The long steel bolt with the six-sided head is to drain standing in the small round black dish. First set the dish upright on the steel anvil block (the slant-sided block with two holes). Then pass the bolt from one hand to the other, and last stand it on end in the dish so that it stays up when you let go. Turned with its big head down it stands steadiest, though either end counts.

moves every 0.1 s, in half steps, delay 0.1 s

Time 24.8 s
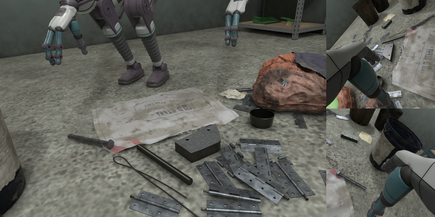C526 R407538457500600500459500409119t521486652i530630654m506630655e390490593 L563540484500600501541499591119t521513652i530370654m506370654e604403578

hold
R500504500e476502494 L500504500
R502514501e436508484 L500512500e502506492
R499526502e408516473 L501524503e502512488
R499538502e411526470 L501534503e500522487
R499542502e445538479 L499542502e499530488
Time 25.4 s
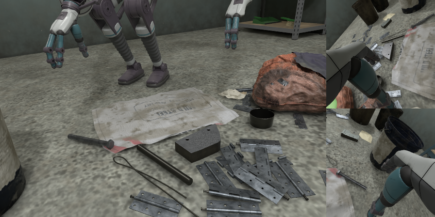C526 R407543457499600500459500409119t521486652i530630654m506630655e375493588 L563544484500600501541499591119t521513652i530370654m506370654e605405576

R502544501501500498500e480548491 L500544500e499534486
R501544498e497552496 L501544498e498534487
R498542499e499550497 L501542498e498534487
R498534499e498544499 L498536499e499530490
R499524497e499532497 L498526499e498522492
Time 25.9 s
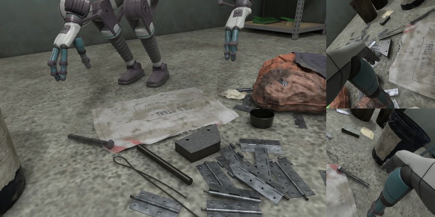C526 R407554457500600501459501409119t521486652i530630654m506630655e372506587 L563555484500600501541499591119t521513652i530370654m506370654e604414573

R499512497e499520497 L498516499
hold
L500502500
hold
hold
L508510486500494500500t500499500i500501500m500501500
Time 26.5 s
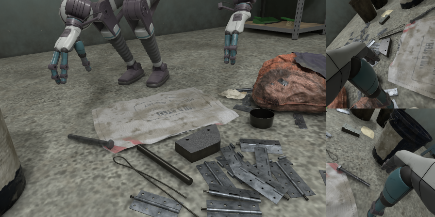C526 R407556457500600500459500409119t521486652i530630654m506630655e372508587 L563557484500600501541500591119t521513652i530370654m506370654e604416573

L514522469500488500500t500496501i500504501m500504500
L523536449500480500500t500494502i500504501
L529546438500474500500t500497501m500503500
L535552426500470500500t500499500
L538556421498468499500m500501500
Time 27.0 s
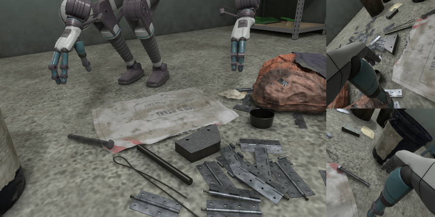C526 R407556457500600501459501409119t521486652i530630654m506630655e372508587 L568565473499600501526499597114t522509653i530375655m506374654e599432573

L539562419498468499500
L538564421498468499500
L539564419499470497500
L536566424499474497500
L532562433499478497500
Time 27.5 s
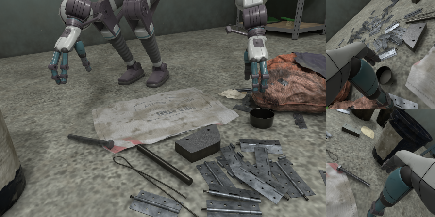C526 R407556457500600501459500409119t521486652i530630654m506630655e372508587 L578581452499600501499499600114t522509653i530375655m506374654e586459566

L526556444499484497500
L520542459499488497500
L515530472498492499500
L507516488
hold
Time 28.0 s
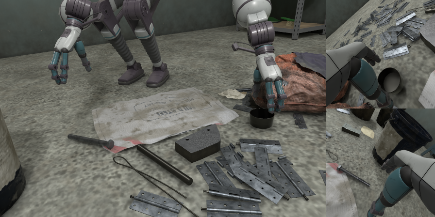C526 R407556457500600501459500409119t521486652i530630654m506630655e372508587 L583593441499600500487500599114t522509653i530375655m506374654e580470557

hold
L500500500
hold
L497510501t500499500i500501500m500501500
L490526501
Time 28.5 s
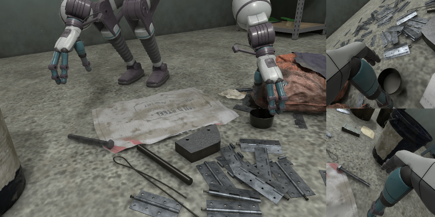C526 R407556457500600501459501409119t521486652i530630654m506630655e372508587 L583593440500600500487500599114t522509653i530375655m506375654e579470557

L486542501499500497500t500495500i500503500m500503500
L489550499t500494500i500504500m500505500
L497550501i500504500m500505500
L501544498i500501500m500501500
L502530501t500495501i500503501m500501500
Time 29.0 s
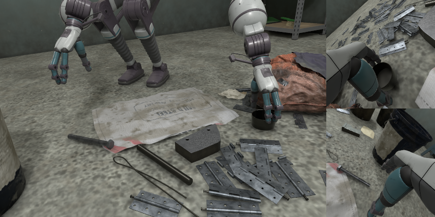C526 R407556457500600501459501409119t521486652i530630654m506630655e372508587 L581604440501600500488501599102t522502653i530380655m506379654e573477552

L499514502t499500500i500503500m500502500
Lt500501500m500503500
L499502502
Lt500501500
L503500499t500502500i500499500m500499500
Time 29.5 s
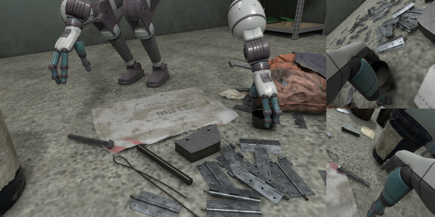C526 R407556457500600501459501409119t521486652i530630654m506630655e372508587 L581607441501600500487501599100t521502653i530382655m506381654e573477551

L507500492502500501500t500506500i500495500m500495500
L510500485t500505500i500495500m500495500
L507498488i500496500m500497500
hold
Li500501500
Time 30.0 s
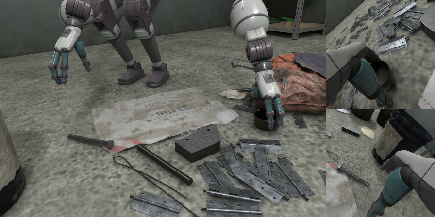C526 R407556457500600500459500409119t521486652i530630654m506630655e372508587 L583607439500600500487500599111t521507653i530376655m506376654e574476548

hold
L501500498
L505500491499500502500
L510500485
L508500489
hold
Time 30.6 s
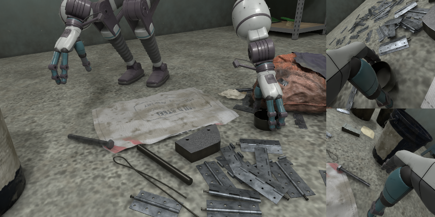C526 R407556457500600501459501409119t521486652i530630654m506630655e372508587 L584607437500600500487500599110t521508653i530377655m506376654e576475545

L498500499500498500500
hold
hold
Lt500498500i500502500m500502500
Lt500495500i500505500m500505500
Lt500495500i500505500m500505500
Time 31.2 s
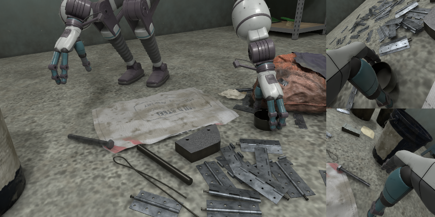C526 R407556457500600501459501409119t521486652i530630654m506630655e372508587 L584607437500600500487500599108t521506653i530379655m506378654e575475546

Lt500496500i500505500m500505500
Lt500495500i500505500m500505500
Li500505500m500505500
Lt500496500i500505500m500505500
Lt500496500i500505500m500505500
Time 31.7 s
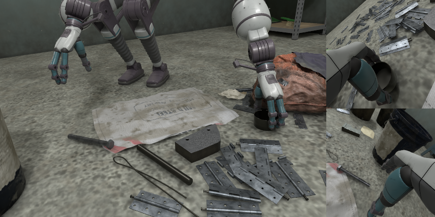C526 R407556457500600501459501409119t521486652i530630654m506630655e372508587 L584607436500600500487500599091t522498653i530388655m506386654e575476546

Lt500496500i500505500m500505500
Lt500496500i500505500m500505500
Lt500496500i500505500m500505500
Lt500501500i500499500m500505500
Lt499500500i500501500m499500500
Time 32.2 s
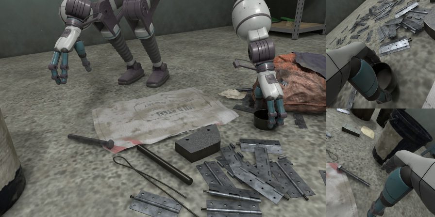C526 R407556457500600501459501409119t521486652i530630654m506630655e372508587 L584607436500600500487500599081t522495653i530393655m506394654e575476546

Lt500494500i500504500m500501500
Lt500487500i500508500m500502500
Lt501484500i500509500m500504500
Li500509500
Lt501485500i500511500m500506499
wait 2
L493482496
L483462493
L473440487
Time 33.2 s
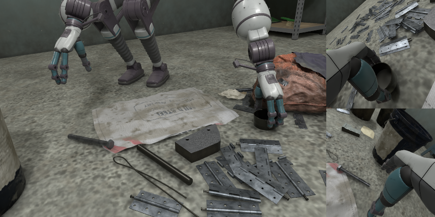C526 R407556457500600501459501409119t521486652i530630654m506630655e372508587 L583605436500600500487500599078t521493653i530394655m506394654e575475548

L465430485
L450426475
L432432470
L416450462
L407470457
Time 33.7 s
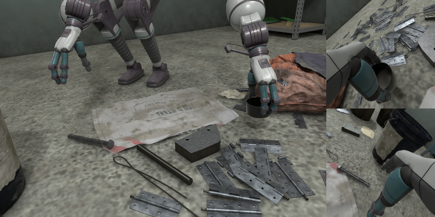C526 R407556457500600501459501409119t521486652i530630654m506630655e372508587 L570588430500600500486500599078t521493653i530394655m506394654e571479556

L402488454
L399496455
L398500454
L399504455
L402508454
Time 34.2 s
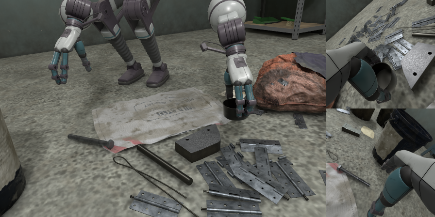C526 R407556457500600501459500409119t521486652i530630654m506630655e372508587 L545585419500600500487500599078t522493653i530394655m506394654e555491550

L403514457
L414520461
L429524466
L447522476
L464516483
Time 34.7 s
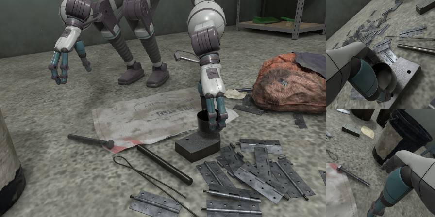C526 R407556457500600501459501409119t521486652i530630654m506630655e372508587 L523590408500600500487500599078t522493653i530394655m506394654e540500541

L481508492
L495502497
L500500500
hold
L498502499
L493512496
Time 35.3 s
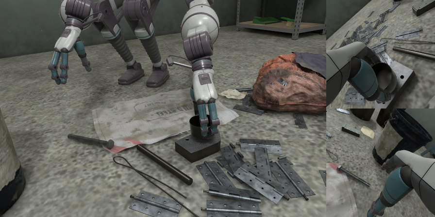C526 R407556457500600501459501409119t521486652i530630654m506630655e372508587 L520591407500600500487500599078t522493653i530394655m506394654e537501540

L488522493
L489524494
L495520497
L498516499
L499514497
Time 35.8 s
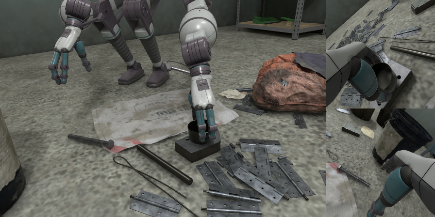C526 R407556457500600501459501409119t521486652i530630654m506630655e372508587 L518596406500600500487500599078t522493653i530394655m506394654e534502537

hold
L500506500i498510500m501505500
hold
hold
L500500500
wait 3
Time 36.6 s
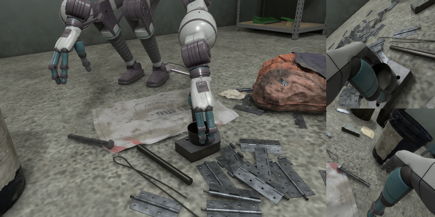C526 R407556457500600501459501409119t521486652i530630654m506630655e372508587 L518597405500600500487500599080t522494653i529394655m506394655e534502537

L500500500
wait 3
Lt501489500i500507500m500503500
Lt500497500i500502500m500501500
Lt500501500i500499500m500499500
hold
Lt500501500i500499500m500499500
Li500499500m500499500
Lt500503500i500496500m500497500
Lt500507500i500492500m500491500
Lt500505500m500492500
Lt500502500
Lt500499500
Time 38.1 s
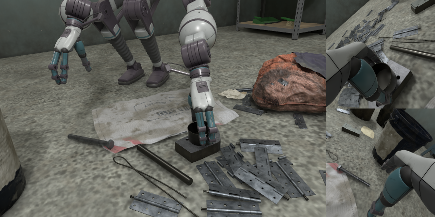C526 R407556457500600501459501409119t521486652i530630654m506630655e372508587 L518597405500600500487500599096t521501653i529385655m506385655e534502537

hold
Li500499500
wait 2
R503506495t500502501i500498501m500498500 L500482500t500502500i500497500m500497500
R503512490t500505501i500495501m500494500 L501462503t500506500i500494500m500494500
R505516487t500508501i500492501m500491500 L502438501499500502500t500507500i500493500m500492500
R506520485t500509501i500491500m500490500 L502424501500500504500t500505500
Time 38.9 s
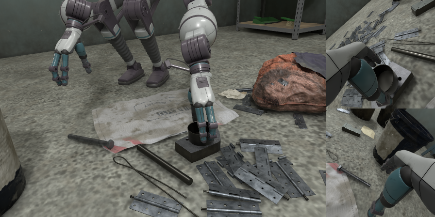C526 R408558455500600501459501409112t522492653i530623655m506624654e373508585 L518590406499600499487500599108t521506653i530378655m506378655e536501539

R508526481498500499500t500510500i500490500m500490500 L502414501496498516500
R507530479t500510500i500490500m500490500 L504414502492496527500t500497500i500501500m500502500
R508532477t500511500i500490500m500489500 L503422506490494535500t500493500i500505500m500506500
R510536473t500511500i500490500m500489500 L497436510490494540500t500491500i500508500m500509500
R511540472t500511500i500490500m500489500e513500473 L491454513490494540500t500490500i500509500m500510500
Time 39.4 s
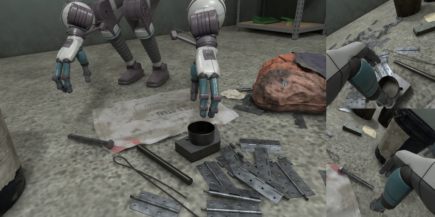C526 R410566450501600500459500409078t522509653i530607655m506607654e377509581 L517569406477597492483504598099t521501653i530382655m506382655e547496547

R510540469498502499500t500510500i500490500m500490500e511500472 L484470517490494540500t500490500i500509500m500510500
R510540469t500509500i500489500m500490500 L479480518488494539500t500489500i500510500m500511500
R512542470t500509500i500495500m500495500 L478484520487494541500t500489500i500510500m500511500
R510542469498500499500t500507500i500495500m500495500 L475486521487494541500t500490500i500509500m500511500
R513542468t500502500i500496500m500496500 L477486522490494540500t500491500i500509500m500511500
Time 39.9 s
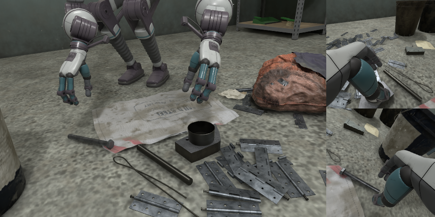C526 R413576442501600500458500409051t522523653i530594655m506595654e381509573 L510563411446582481476506597066t521485653i529398655m506399655e554491555

R512540470t500498500i500499500m500499500 L476486519489494537500t500491500i500510500m500506500
R511538472t500504499i500496499m500498499 L476486519489496537500t500493500i500505500m500505500
R506530476498500499500t500502500i500499500m500499500 L480490516490496531500t500498500i500505500m500504500e580442470
R504524484t500503500i500497500 L492496511495496522500t500502500i500502500m500501500e550462479
R505518487t500499500i500501500 L493498510498496517500t500498499i500505499m500502499e485510515
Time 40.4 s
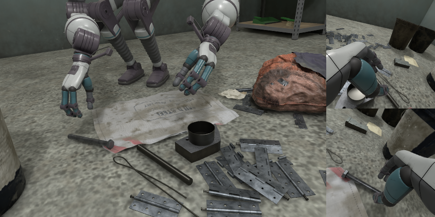C526 R415585435502600499458500409045t522525653i530590655m506591654e385508566 L504559415427563472470507595049t521477653i529408655m506408655e569481553

R507516488t499500500 L492492507496498516500t500500499i500502500m500501500e441542541
R505516487 L485494510495498518500t500499500i500501500m500501500e414556554
R505524482 L482490513493496526500t500497500i500502500m500501500e395562555
R508528477498500499500 L477488517491494534500t500492500i500505499m500503500e369568557
R510530478 L472488521488494539500t500501500i500499500m500500501e361564550
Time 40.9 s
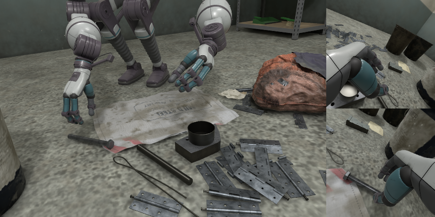C526 R417591431502600499458500409046t521525653i530591654m506591654e388507561 L500556417417546467466505594042t521473653i529412654m506410654e548494564

R506526481 L471488521488494539500t500502500m500499500e372550535
R505522482 L472490521488492539500e386538522
R505520487 L472488519488492539500e397530515
R505516491 L474490518490494535500e414524508
R502512492 L476492514491496529500
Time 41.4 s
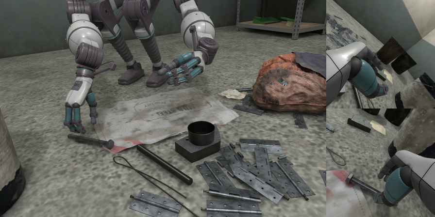C526 R418597427502600498458500409046t521525653i530591654m506591654e390506555 L493551422410513459459502591045t521475653i529409655m506409654e520503571

L483494511492498523500
L487496507495498518500
L495498504
hold
hold
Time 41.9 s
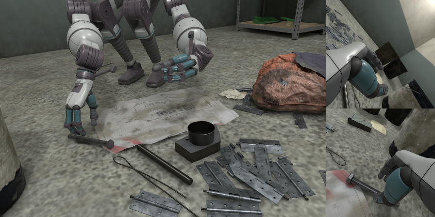C526 R418597426502600498458499409046t521525653i530591654m506591654e391506554 L490550424410500457457500590045t521475653i529409655m506409654e512505571

hold
R502514501501502498500t500502500i500497500m500497500e486496488
R504530500t501504500i500498500m500499500e479492475
R503542499t500501500i500499500m500499500e487492473
R502546501t500503500i500498500m500497500e495492472
R500540500t500504500m500499500e494492474
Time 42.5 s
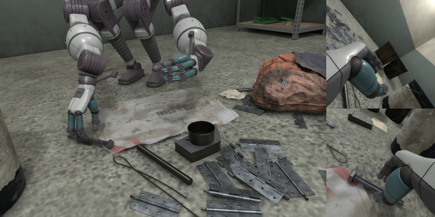C526 R419605426503600499457500410041t521528653i530589654m506589654e388504549 L490550424410500457457500590045t521475653i529409655m506409654e512505571

R500532500t501513498i500492499m500496499e494492478
R500524500t500501500i500498500m500498500e494494481
R500520500t500503500i500498500m500498500e495494484
Rt499495501i500502501e495496488
R500502500
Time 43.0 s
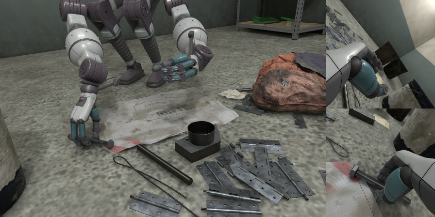C526 R419611426503600499457500410031t521534653i530584654m506586654e387503544 L490550424410500457457500590045t521475653i529409655m506409654e512505571

Rt500497500
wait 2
Rt500504500i500496500m500497500
Rt500505500i500494500m500496500
Ri500494499m500496500
Rt500504500i500494499m500496500
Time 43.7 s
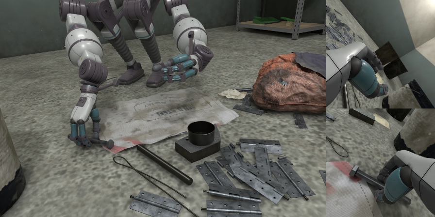C526 R419611426503600499457500410026t521535653i530581655m506582654e387503544 L490550424410500457457500590045t521475653i529409655m506409654e512505571

Rt500503500i500495500m500496500
Rt500503500i500501500m500496500
Rt500504500m500496500
Rt500504500m500496500
Rt500499500m500495500
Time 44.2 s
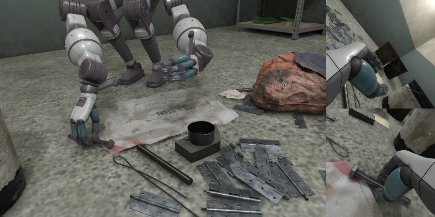C526 R419611426503600499457500410019t522539653i530579654m506577654e387503544 L490550424410500457457500590045t521475653i529409655m506409654e512505571

Rt500504499i500498500m500499500
Rt501514496i500491498m500496498
R500502500t502524492i500485496m500494497
Rt503525491i500486495m500491496
Rt502525491i500486495m500490496
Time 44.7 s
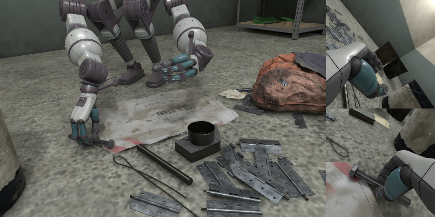C526 R419611426503600499457500410014t522542653i530576654m506576655e387503544 L490550424410500457457500590045t521475653i529409655m506409654e512505571

hold
hold
R504480500498498504500
R512458499497496505500
R520430497493490510500
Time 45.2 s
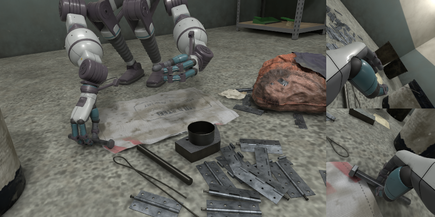C526 R420609427502600498458499409013t522542653i530575654m505576655e386503546 L490550424410500457457500590045t521475653i529409655m506409654e512505571

R525410495489486512500e472506526
R532412499486480517500e473506524
R537426499482476520500e479504518
R538450500481474522500e489504512
R535468498481474522500e493500505
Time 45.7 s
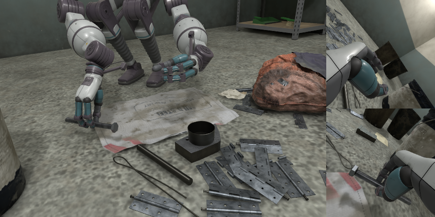C526 R427590426489598486474483405013t522542653i530575654m505576655e381504552 L490550424410500457457500590045t521475653i529409655m506409654e512505571

R534482500481474522500e496500503
R534486500480474524500e497500501
R534488500480474524500e496502498
R532488499481474522500
R532488499481474522500
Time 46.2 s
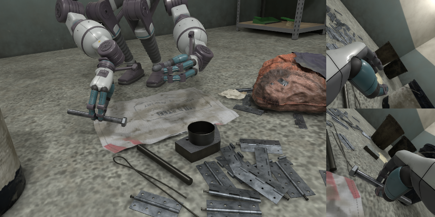C526 R435586424475590466502465406013t522542653i530575654m505575655e380505552 L490550424410500457457500590045t521475653i529409655m506409654e512505571

R532488499481474522500
R534488500480474524500
R530488500480474524500
R531488501481474522500
R530490500483474523500e488492480
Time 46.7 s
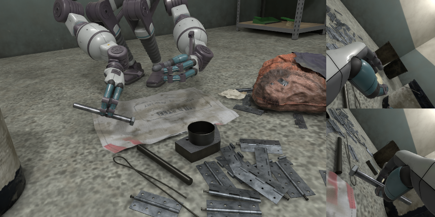C526 R442582423468577445531453417013t522542653i530575654m505575655e378504550 L490550424410500457457500590045t521475653i529409655m506409654e512505571

R530490500483474523500m501490495e488490475
R528488499481474522500e488490475
R530490500481474522500e490492476
R530492500481474522500
R529488497480474524500
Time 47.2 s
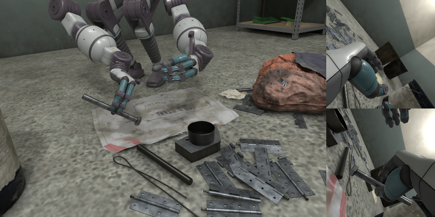C526 R450580423469560426558450435013t522542653i530575654m506575654e376501544 L490550424410500457457500590045t521475653i529409655m506409654e512505571

R528488499480474524500
R529488497481474522500
R529490497483474523500
R527490496483474523500
R526490498481474522500
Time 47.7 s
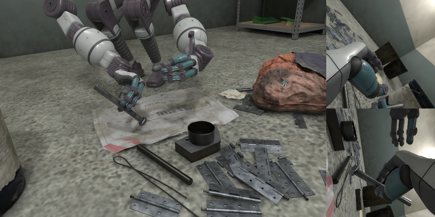C526 R458576421477540411580456459013t523542653i530575654m506575654e375498537 L490550424410500457457500590045t521475653i529409655m506409654e512505571

R524490497481474522500
R527490496480474524500
R525488495482474524500
R527488496483474523500
R525488495483474523500
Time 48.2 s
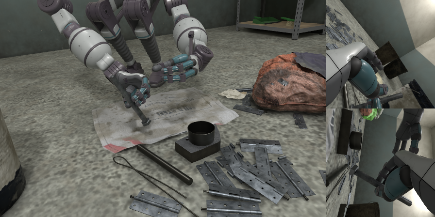C526 R465574420492522403594470486013t523542653i530575654m506575654e374493528 L490550424410500457457500590045t521475653i529409655m506409654e512505571

R528490495481474522500
R526490494481474522500
R523488494483474523500
R522488494484476521500
R519490494486480517500
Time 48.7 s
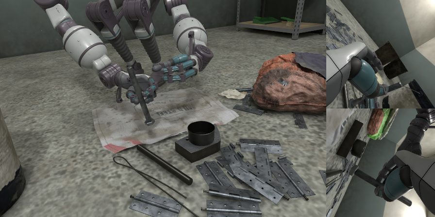C526 R473571419513506401599489512013t523542653i530575654m506575654e375487518 L490550424410500457457500590045t521475653i529409655m506409654e512505571

R515492497488486514500
R510494499493490510500
R505496498497494505500t500525491i499486495
hold
hold
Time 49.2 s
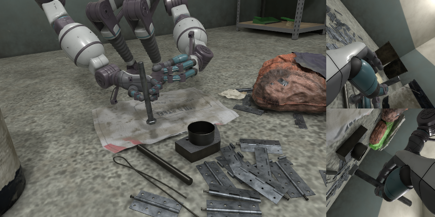C526 R476569418522500403597499522013t523542653i530575654m506575654e375485514 L490550424410500457457500590045t521475653i529409655m506409654e512505571

hold
L481496494497500496500t500499500i500502500m500502500
L462494486497500494500t500498500i500503500m500501500
L450494480497500494500t500493499i500505499m500502499
L452496479498500495500t500498500i500503500m500502500
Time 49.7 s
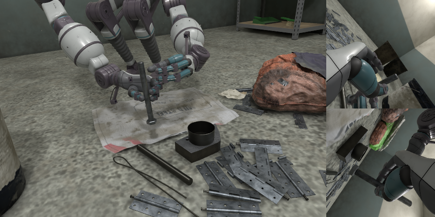C526 R476569419522501403597499522013t523542653i530575654m506575654e375485514 L484549421410502457457503590040t521472653i529412655m506411654e509506569

L456498481t500497500i500502500m500504500
L463500484498500499500t500498500i500502500m500501500
L480502491t500501501i500501500
Rt499524491 L493500496m500499500
Lt500497499i500503499m500502500
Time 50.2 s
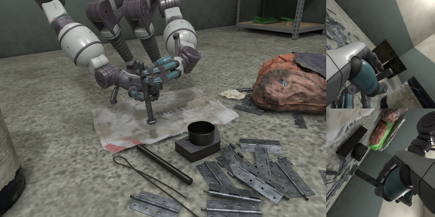C526 R476569419522501403597499522013t523542653i530575654m506575654e375485514 L477549418410503457457505590037t521471653i529415655m506412654e504507567

L500498500t500498500i501500500m500500501
Lt500497500i501501500m500503500
Lt500497500i500503500m500504500
Lt500496500i500504500m500505500
Lt500496500i500504500m500504500
Li500503500m500505500
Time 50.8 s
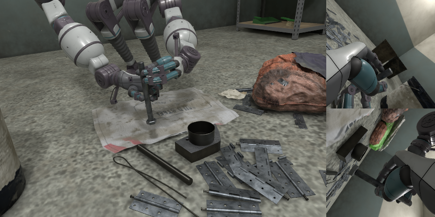C526 R476569419522501403597499522013t522542653i530575654m506575654e375485514 L477549418410503457457505590027t522466653i530419654m506418654e504507567

Lt500497500i500504500m500505500
Lt500497500i500504500m500505500
Lt500496500i500504500m500505500
Lt500496500i500504500m500505500
Lt500501500i500499500m500501500
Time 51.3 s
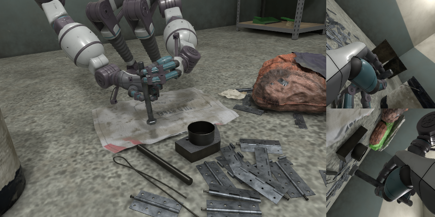C526 R476569419522501403597499522013t522542653i530575654m506575654e375485514 L477549418410503457457505590016t522462653i530425655m506425655e504507567

Lt500496499i500502499m500501499
Lt501490497i500505498m500503498
Lt501487497i500507498m500504498
Lt501489497
Li499508498m500505498
Rt498524491
hold
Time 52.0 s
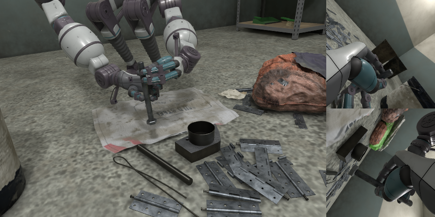C526 R476569419522501403597499522013t522542653i530575654m506575654e375485514 L477549418410503457457505590014t522460653i529426654m505425654e504507567

R501498498t498519494i499490497m500493498 Lt501486496i500509497m501506498
Rt499506498i500496499m500498499e500506509 Lt502481494i500512496m501508497
Rt500499500i501500500m500500499 Lt502480494i500513496
Ri501500500m500501500 Lt502479493i500513495m500509496
Ri500501500m500501500
Rt500500499i499501500m500501500
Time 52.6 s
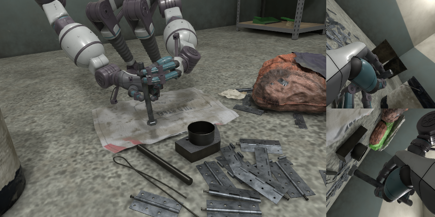C526 R476569418522501403597499522017t523539653i530577654m506576654e375485515 L477549418410503457457505590013t521460653i530427654m506425654e504507567

Rt500498500i499503500m500503500
Rt500497500i500503500
hold
Rt500498500m500502500
Rt499498500
hold
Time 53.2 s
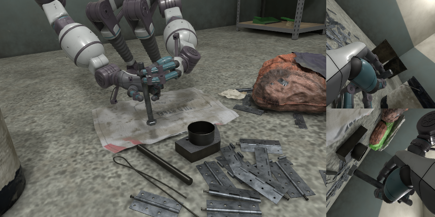C526 R476569418522501403597499522024t522536653i530580654m506580654e375485515 L477549418410503457457504590013t521460653i530427654m506425654e504507567

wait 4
L500496500
hold
hold
hold
R496498520t500496500i500505500m500505500
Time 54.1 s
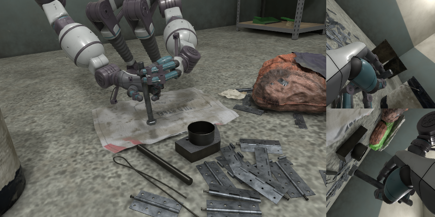C526 R476569418522501403597499522025t522535653i530580654m506580654e375485515 L477549418410503457457504590013t521460653i530427654m506425654e504507567

R488498543t500492500i500508500m500508500 L503498499
R473500567t500490500i500510500m500510500 L510494499500498500500t504479493i499512496m501508497
R461500577t500491500i500508500m500508500 L518492496500496500500
R447502573 L528490495500494500500
R440500561 L539490491502492501500e512498504
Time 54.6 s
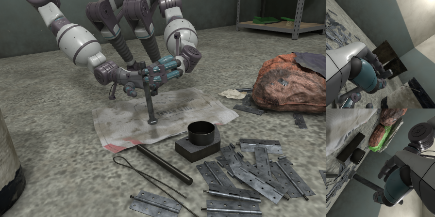C526 R470569432522501402598499522047t521524653i530592654m506592654e360488525 L479548417410503456456504590013t522459653i530426654m506426654e505507567

R445500543 L551488489501488503500e512498502
R461498531e462500525 L559486487501486503500
R481498515 L569488485501484503500
L577488485501484503500
L579490484501484503500
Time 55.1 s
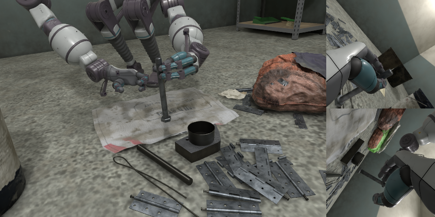C526 R460569441522501403597499522050t521523653i530593654m506593654e351487530 L494546413416502446446502584013t522459653i530426654m506426654e507506567

L578492483501482503500
L572496484501484503500
R499500502 L562498486501486503500
L550496488500488500500e505502491
L540496490500490500500
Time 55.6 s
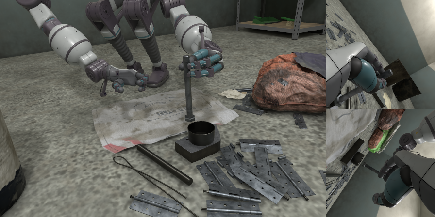C526 R460569441522501403597499522050t521523653i530593654m506593654e351487530 L513545409424500435435500576013t522459653i530426654m506426654e508507564

R501500498 L531498494502492501500
L523498494
L513498498500498500500
hold
hold
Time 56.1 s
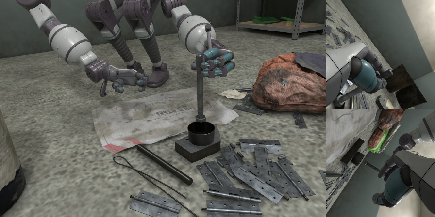C526 R460569441522500403597499522050t521523653i530593654m506593654e351487530 L519545407427500432432500573013t522459653i530426654m506425654e509507563

hold
L496514498
L494532494
L492548493
L494550494
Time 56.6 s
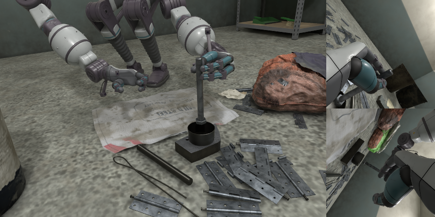C526 R460569441522501403597499522050t521523653i530593654m506593654e351487530 L518549407427500432432500573013t522459653i530426654m506426654e506508560

L499548497
L499538497
L500522500
hold
hold
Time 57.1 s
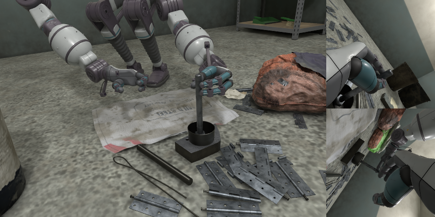C526 R460569441522501403597499522050t521523653i530593654m506593654e351487530 L518559406427500432432500573013t522459653i530426654m506426654e503509554

hold
L500500500
L500504500
L500506500
L500508500
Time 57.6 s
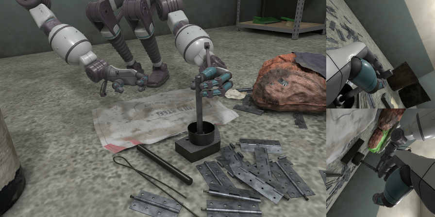C526 R460569441522501403597499522050t521523653i530593654m506593654e351487530 L518560406427500432432500573013t522459653i530426654m506426654e503509554

L500508500
L500508500
L500506500e505500496
L500498500
hold
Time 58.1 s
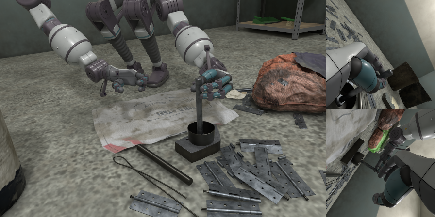C526 R460569441522500403597499522050t521523653i530593654m506593654e351487530 L518561406427500432432500573013t522459653i530426654m506426654e503509553

hold
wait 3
L500500500t503483495i500511497m500506498
Lt501494498i500504499m500502499
Lt500501500i500500499m500500499
Li500499500m500499500
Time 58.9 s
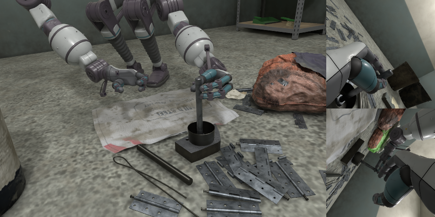C526 R460569441522500403597499522050t521523653i530593654m506593654e351487530 L518561406427500432432500573015t522461653i530426654m506425654e503509553

Li500499500
Lt500500499i500499500m500499500
Lt500502500i500498500m500497500
Lt500506500i500493500m500492500
Lm500494500
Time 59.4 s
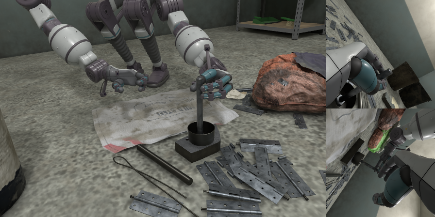C526 R460569441522500403597499522050t521523653i530593654m506593654e351487530 L518561406427500432432500573023t522464653i530421654m506420655e503509553

Lt500503500i500496500
L502500501
L512500511t500504500i500496500m500496500
L526498523t500507500i500492500m500493500
L541498538t500510500i500490500m500491500
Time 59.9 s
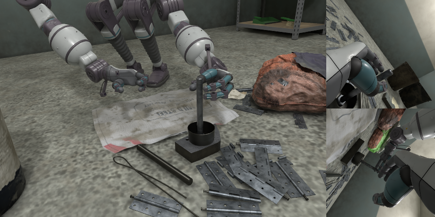C526 R460569441522500403597499522050t521523653i530593654m506593654e351487530 L521561409427501432432500573036t521470653i530413654m506413654e505509554

L548494546
L556488553i500497500
L561480556
L558474552
L551472548
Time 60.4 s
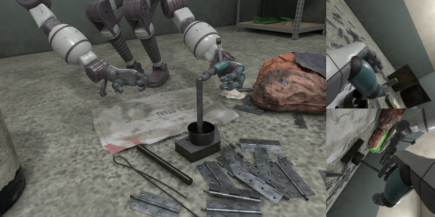C526 R460569441522500403597499522050t521523653i530593654m506593654e351487530 L534557421427501432432500573050t521477653i530407654m506407655e511506565

L541476538
L530484528
L514490512
hold
L500500500
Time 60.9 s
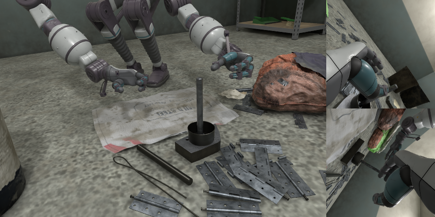C526 R460569441522500403597499522050t521523653i530593654m506593654e351487530 L541554427427501432432500573050t521477653i530407654m506407655e514505570

hold
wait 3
L498502499
hold
hold
hold
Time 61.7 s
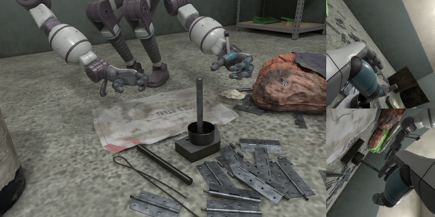C526 R460569441522500403597499522050t521523653i530593654m506593654e351487530 L541554427427500432432500573050t521477653i530407654m506407655e514505570

hold
hold
hold
hold
hold
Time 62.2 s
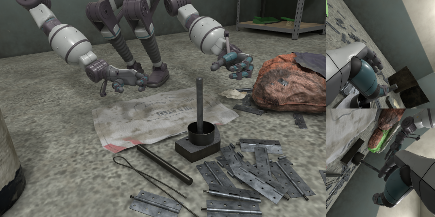C526 R460569441522500403597499522050t521523653i530593654m506593654e351487530 L541554427427500432432500573050t521477653i530407654m506407655e514505570

hold
hold
hold
hold
hold
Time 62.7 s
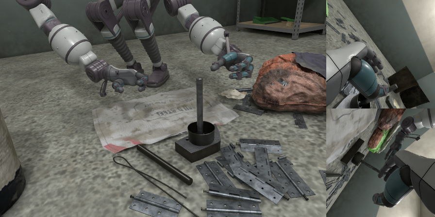C526 R460569441522500403597499522050t521523653i530593654m506593654e351487530 L541554427427500432432500573050t521477653i530407654m506407655e514505570

done
